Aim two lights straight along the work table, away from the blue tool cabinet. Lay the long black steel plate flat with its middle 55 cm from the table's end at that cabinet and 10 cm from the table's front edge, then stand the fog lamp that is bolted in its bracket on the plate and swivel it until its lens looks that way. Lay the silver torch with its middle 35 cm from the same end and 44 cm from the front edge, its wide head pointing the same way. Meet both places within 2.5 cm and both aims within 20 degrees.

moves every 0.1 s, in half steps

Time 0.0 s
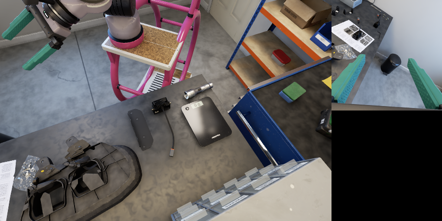C564 R403576324418544463446461575080e452488423

R502498500500500500497
R510510492498494498500
R523530476498482491493
R536548460498474487500
R542558453499470485491
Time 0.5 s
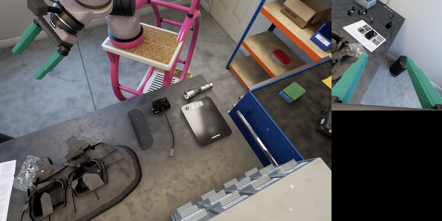C564 R408584318426548453434466567069e451488421

R547562450499466485500
R548564453501466484495
R549566457504466482500
R551566461504466482496
R553568468503464484500
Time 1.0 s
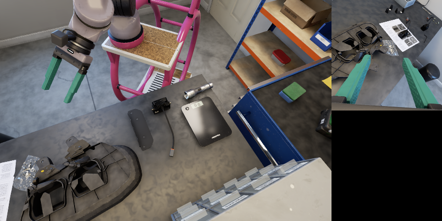C564 R420599307448557436415475546060e450489411

R556572473505464485496
R559574479507466485500
R560572486507466485496
R553562492507470487500
R541546498506478491500
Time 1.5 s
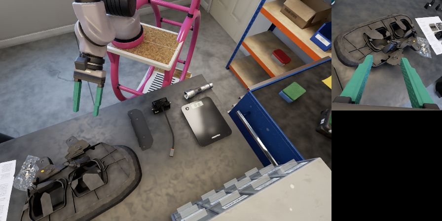C564 R435620302478567429402485516052e447492396

R535536501505482493500e476510469
R530534502505484495500e455512471
R530536502507482495500e427518469
R536542505507480493500e407526465
R541548510508478491500e396536461
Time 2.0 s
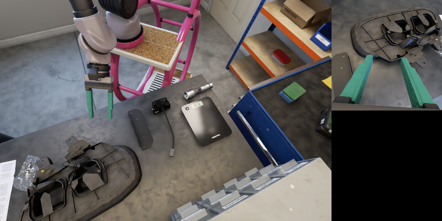C564 R444630303493572431401490499052e433497387

R548552516510474492500e391546456
R557562522512470492500e388560449
R562568529514468493500e395570444
R563570533513466495500e412574442
R558564534513468495500e435568446
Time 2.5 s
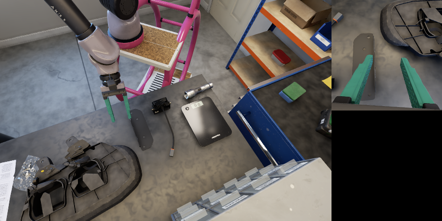C564 R458648309515579441404497471052e407512373

R549554530513472496500e456558454
R534538523509480498500e472542468
R518518512e485522483
R507504505502498500500e495506495
hold
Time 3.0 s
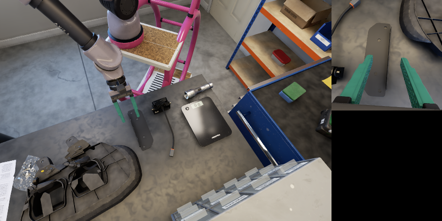C564 R464655313523582447408500460052e400521366

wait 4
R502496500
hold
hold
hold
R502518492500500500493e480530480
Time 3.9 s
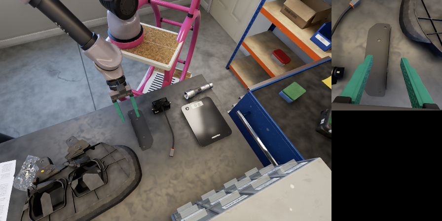C564 R464654313523582447408500460052e400521366

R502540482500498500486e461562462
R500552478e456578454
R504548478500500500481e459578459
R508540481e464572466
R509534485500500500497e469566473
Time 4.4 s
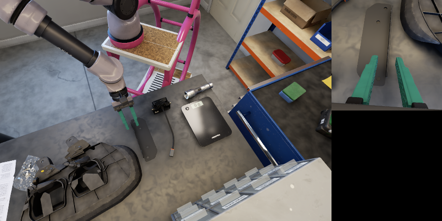C564 R465666307523582448408500460033e390539356

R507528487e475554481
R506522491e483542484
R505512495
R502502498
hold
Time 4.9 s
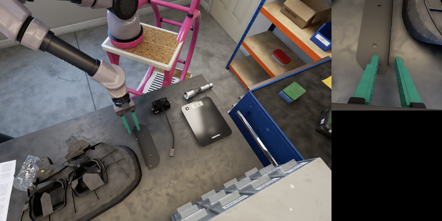C564 R466671305523582448408500460030e387548353

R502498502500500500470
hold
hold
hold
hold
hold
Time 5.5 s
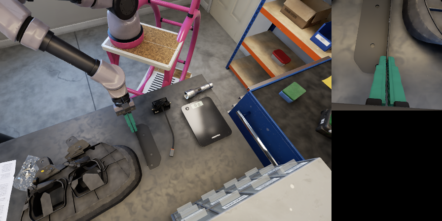C564 R466671305523582448408501460003e386548353

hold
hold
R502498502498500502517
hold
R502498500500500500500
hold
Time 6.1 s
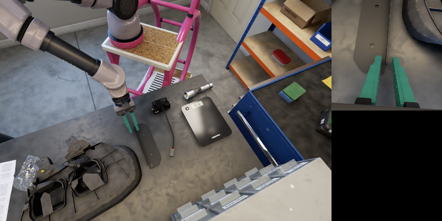C564 R466671305523582448408500460020e387548353

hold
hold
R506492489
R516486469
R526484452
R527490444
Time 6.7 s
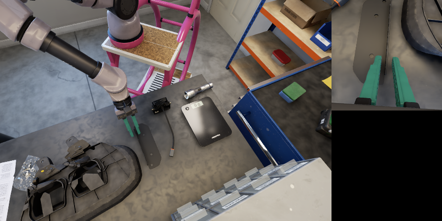C564 R469670299523582448408500460020e391546351

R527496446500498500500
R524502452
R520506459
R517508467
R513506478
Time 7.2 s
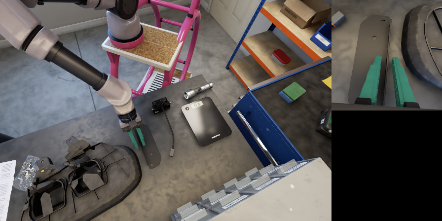C564 R474671287524582448409500459020e398547345

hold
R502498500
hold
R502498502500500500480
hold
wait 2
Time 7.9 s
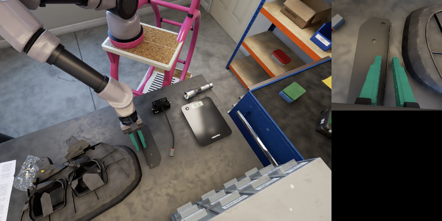C564 R475671286524582448409500459020e399547344

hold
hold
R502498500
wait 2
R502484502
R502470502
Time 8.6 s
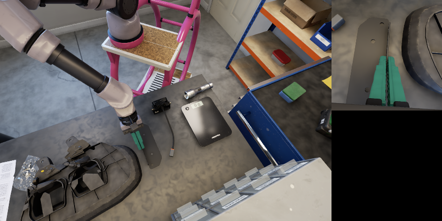C564 R475671286524582448409500459003e399547344

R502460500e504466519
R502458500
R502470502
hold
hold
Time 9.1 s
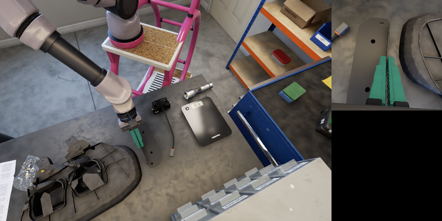C564 R475664286523582448409500459003e401540348

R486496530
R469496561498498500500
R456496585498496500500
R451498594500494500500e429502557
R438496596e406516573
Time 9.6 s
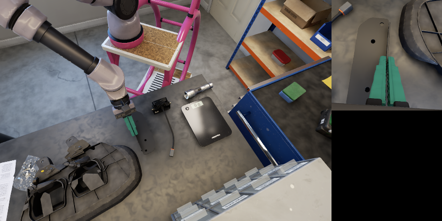C564 R467664301525582448410500457003e389540357

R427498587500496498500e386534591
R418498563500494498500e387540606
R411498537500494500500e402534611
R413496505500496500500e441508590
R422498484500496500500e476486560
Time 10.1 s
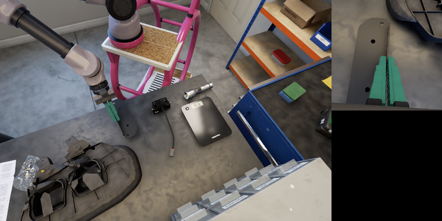C564 R445664314527582449412500453003e365547382

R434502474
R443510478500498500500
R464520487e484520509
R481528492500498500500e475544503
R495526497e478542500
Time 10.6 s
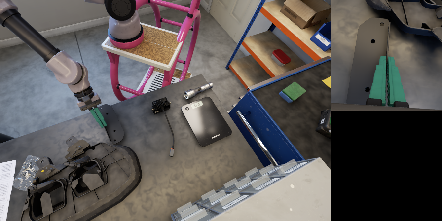C564 R432668309528582450413500451003e361549387

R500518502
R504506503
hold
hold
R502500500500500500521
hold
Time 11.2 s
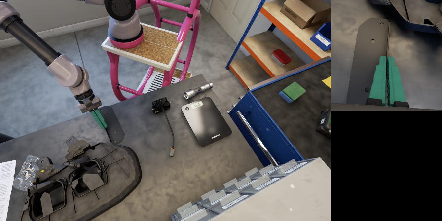C564 R432671309529582450413500451003e359552386

hold
hold
hold
hold
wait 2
R501464506
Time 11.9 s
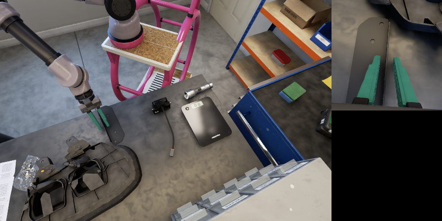C564 R431671309529582450413500451024e359553386

R498434512500502500500
R504426513500510502500
R515436505502522500506
R539452498502532500500
R559466489502536500511
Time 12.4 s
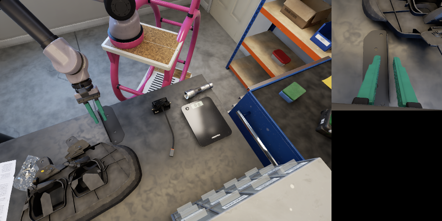C564 R434656311521582447407500463024e366538390

R572478486500538500500
R575482484500540500516e541514408
R574482486502540502500e559506400
R574484488502540502505
R575486495502540500500
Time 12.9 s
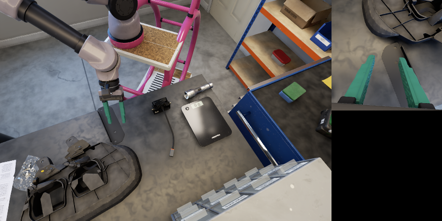C564 R453651307501583444400500498045e379540367

R575488501502540500505
R575488513502540500500e598498416
R575490521502540500505e599504422
R570494528502540500500e602506431
R569498534502540500505e602508437
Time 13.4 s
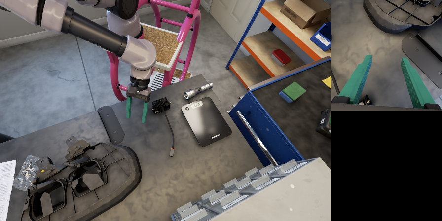C564 R472649311482584449406500534055e404540346

R567500540502540500500e601514443
R564500546502538500505e598518450
R564500549500538500500e595520456
R561502553500540498505e589524461
R558504555502540498500e584530466
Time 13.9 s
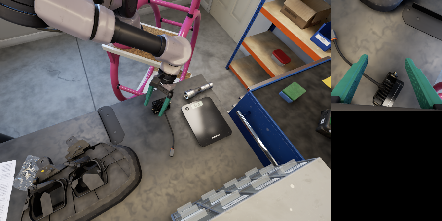C564 R489650322466585460424501565070e430544333

R558504558502540498500e582532469
R557506560502540500500e579536473
R553506560500538500500e572538476
R550506555500536498500e561538480
R544504547502530498500e550534486
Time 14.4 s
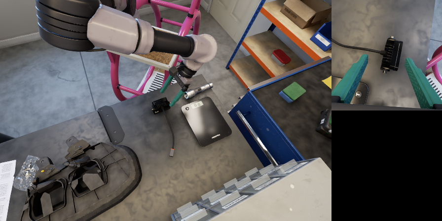C564 R503651337455585475452500588070e449554327

R525502529502518500500e528522491
R508500512500506500500
hold
hold
R493518496500500500497
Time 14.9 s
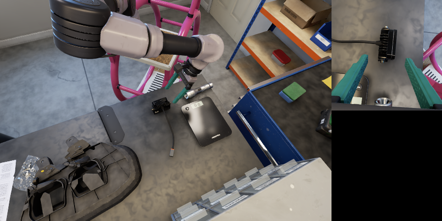C564 R506652341453586479459500591070e453557325

R483536493
R477544491
R479542494e484532489
R481538494500500500497
R485532495500500500495
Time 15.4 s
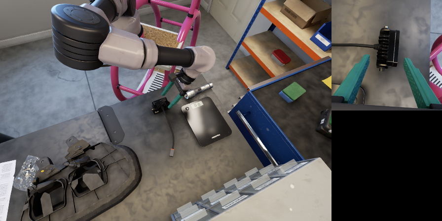C564 R501663339453586479459500591064e450563323

R489526496
R490520498
R494510499
hold
hold
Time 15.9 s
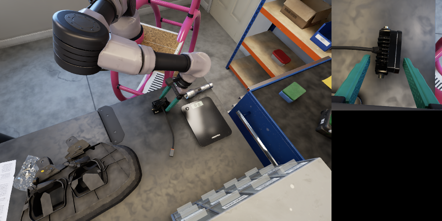C564 R499667338453586479459500591062e449566322

R500498502500500500460
R500498502500500500460
R500498502500500500460
R502498502
R502498502500500500460
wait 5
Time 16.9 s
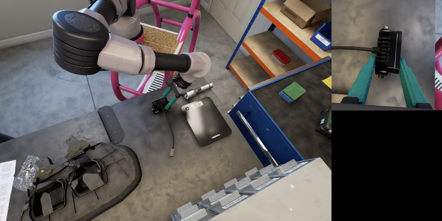C564 R499667338453586479459500591040e449566322

R502482502
R502466502e489480506
R500454502e486472509
R500454502
R500466502
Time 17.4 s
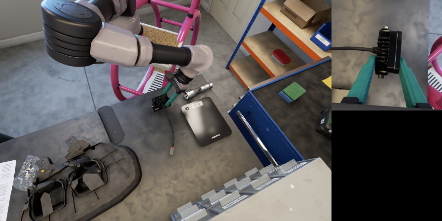C564 R499659338453586479459500591040e447561324

hold
hold
hold
R489496475498488500500
R476494446498474500500e463476511
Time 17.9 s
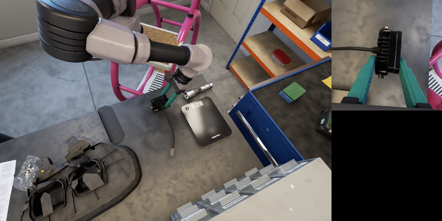C564 R498658336454586478456500590040e446558325

R467492430500466500500e448470516
R464492424500462502500e443468519
R463492421498460502500
R460492423498460500500
R456492426500462500500e427478526
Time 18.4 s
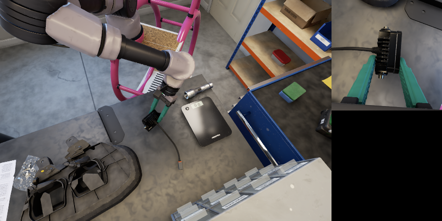C564 R488657314465586462426500568040e430551330

R453492429500462500500e423484527
R448492434498460502500e420484533
R442492442498460502500
R433492456498460500500
R426492471498462500500
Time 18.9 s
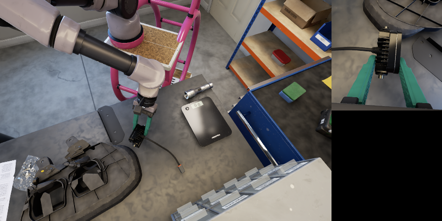C564 R472656298481586452407500537040e409546339

R422494493500462500500e394490569
R424494513500460500500
R428494534498460500500
R433494548498462500500e412482593
R436496553500462500500e417486598
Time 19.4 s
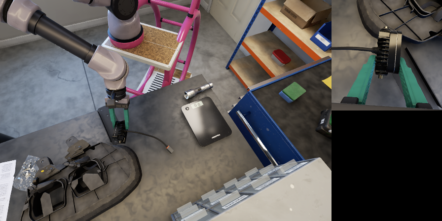C564 R453656305499586449400500502040e383543360

R438498555500462500500e426484604
R442498556500462500500e438482606
R444502554500464500500
R452514545500466500500
R464526536500470500500
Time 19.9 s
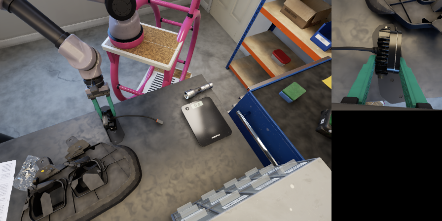C564 R438659317516586451405500469040e368539385

R482534519500478500500
R494536509500484502500
R502528502
R504518503498498500500
hold
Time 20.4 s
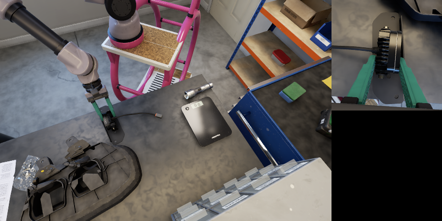C564 R437666319521586452408500460040e363546386

R502500502
hold
hold
R502500500502500500520
hold
R502500500500500500500
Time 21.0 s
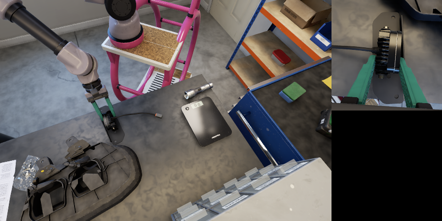C564 R436666319521586453408500460043e363546387

hold
hold
R504498501
hold
hold
hold
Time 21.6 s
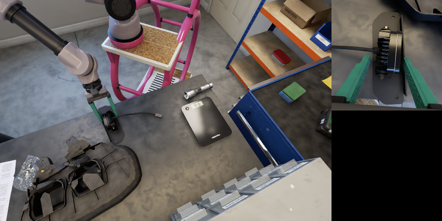C564 R436667319521586453408500460060e362546386

R501468506
R500440512500498500500
R507426514498492502500e542412543
R522434511498482502500e548420534
R552454504496472499500e542446502
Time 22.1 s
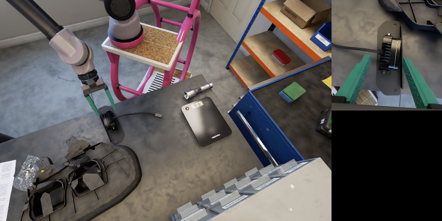C564 R438654321523585453411499454060e371530394

R580474498494466499500e532478472
R593488494494464499500e524498452
R595490495494462499500
R595492496494462499500
R595492496494462499500
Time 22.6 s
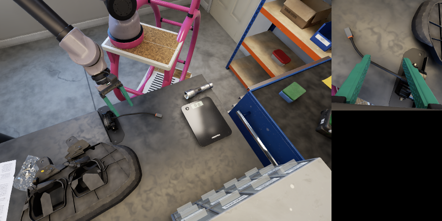C564 R460650321538583459430497428060e379527382

R594492498495464497500
R595494503493464496500
R596496511493464496500
R595496515495462497500
R593498523495462497500
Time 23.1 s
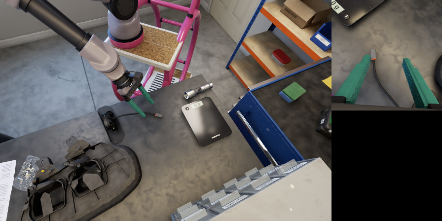C564 R485649322552580470458494409060e389528367

R590500528495464497500
R587502536495464495500
R586502540495462495500
R585506546495462495500
R582506549495464495500
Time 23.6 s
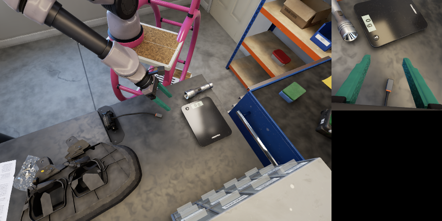C564 R508650331563576486490490401060e401532354

R579508553495464495500
R576508556497464495500
R574508560497462495500
R571510561497464493500
R571510563497464493500
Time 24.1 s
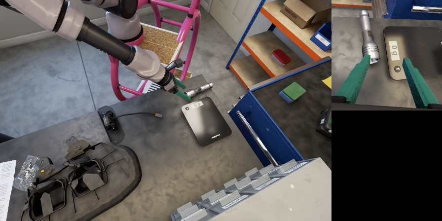C564 R528653346568573505523486404060e415538342

R567510564497464493500
R558508558497468495500
R546506546499474496500
R527502526498484498500
R510500510
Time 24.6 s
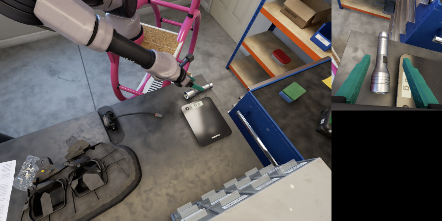C564 R541655359568570521546483413060e429542335

R502498502500500500500
hold
R502502502500500500496
R511518508504500501500
R518536512505498503493
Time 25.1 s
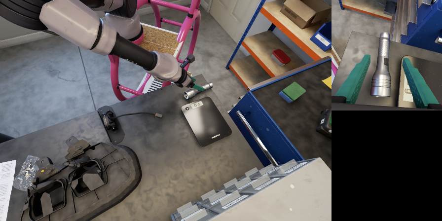C564 R542656359568570522546484413060e430544333

R522544513505498503500
R522542513505498503491
R520538512
R518534510
R513528509
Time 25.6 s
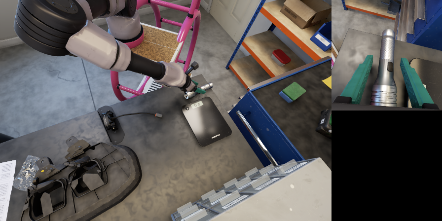C564 R547668362566571526547488413051e438555327

R509520508
R505510505
hold
hold
R502498500500500500460
R502498502500500500460
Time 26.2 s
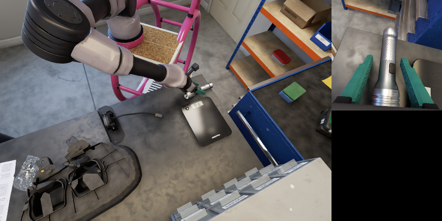C564 R548670363566571526547488413051e439559325

R500498502500500500460
R500498502
R500500502500500500470
hold
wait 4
R502480500
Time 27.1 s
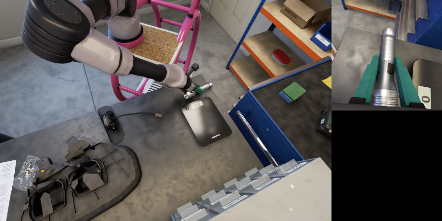C564 R548670363566571526547488413029e439559325

R502462500
R500450502
R500452502
R499468504
R502486502
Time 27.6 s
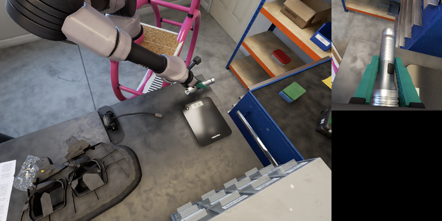C564 R548661363566571526547488413029e439548330

hold
hold
R491486474
R483476444500502500500
R476478418e504442533
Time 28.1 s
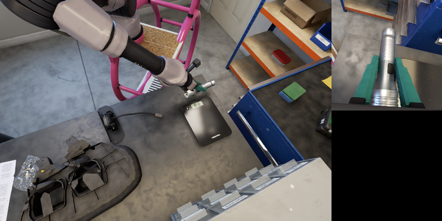C564 R546658355566571526547488412029e438543333

R472486405e511454527
R472492396498502500500
R470496396498504502500
R470498394
R472498396500502500500
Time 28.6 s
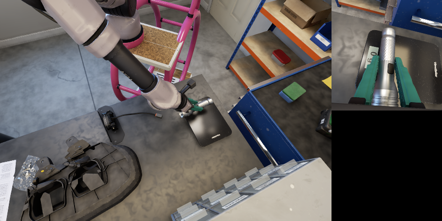C564 R538657327566571524545488412029e440536337

R472498396500504500500
R470498394
R470498396
R470498396500502500500
R470496396500504500500
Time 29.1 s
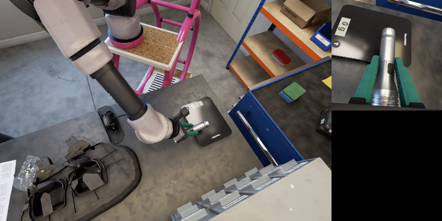C564 R530657299567571523543488411029e441541334

R472496396
R472498396498504500500e498544477
R470498396e499548475
R471496400e503550476
R474498407500502500500e507554475
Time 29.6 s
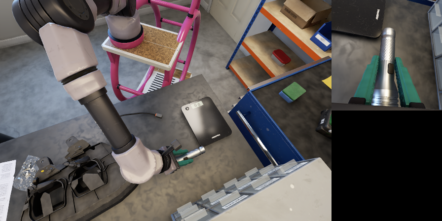C564 R523657274568571522542488410029e442552328

R476506418500504502500e509556477
R480516429
R488528449498502500500
R492542468
R496544487
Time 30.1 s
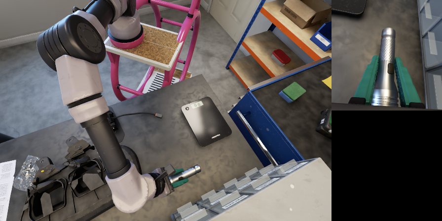C564 R519665257568571521540488409029e444568322

R498538498500502500500
R500528502
R500518502
R502506500
hold
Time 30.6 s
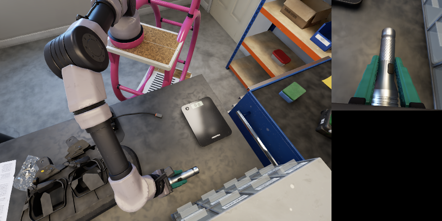C564 R519671257568571520539488409029e445573320

hold
hold
R500498502500500500519
hold
hold
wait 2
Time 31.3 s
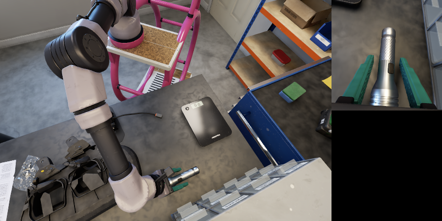C564 R519671257568571520539488409048e445573320

hold
R498482502
R491456502
R486428509498500500510
R481410523
R478404538500500500524e467410534
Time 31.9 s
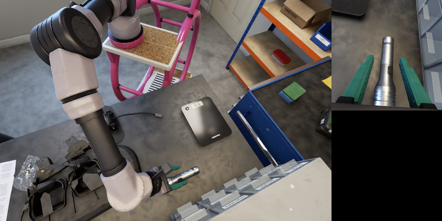C564 R516658259568571519539487409048e442562324

R476408550e464410540
R479422553500500500514e469420541
R484438548
R489460533
R497480516502498500500
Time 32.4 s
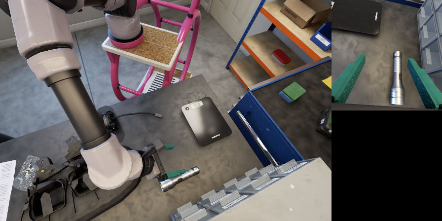C564 R511640270568571519539487409080e435543333

hold
hold
R500498502
hold
hold
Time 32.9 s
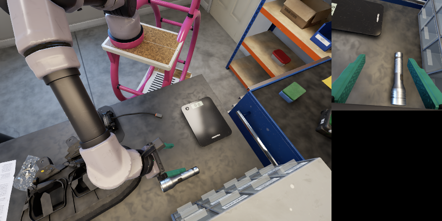C564 R511640270568571520539488409080e435543333

R500496502
hold
hold
hold
hold
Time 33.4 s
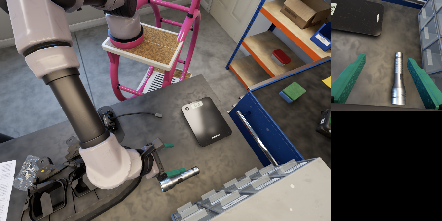C564 R511640270568571520540488409080e435543333

done
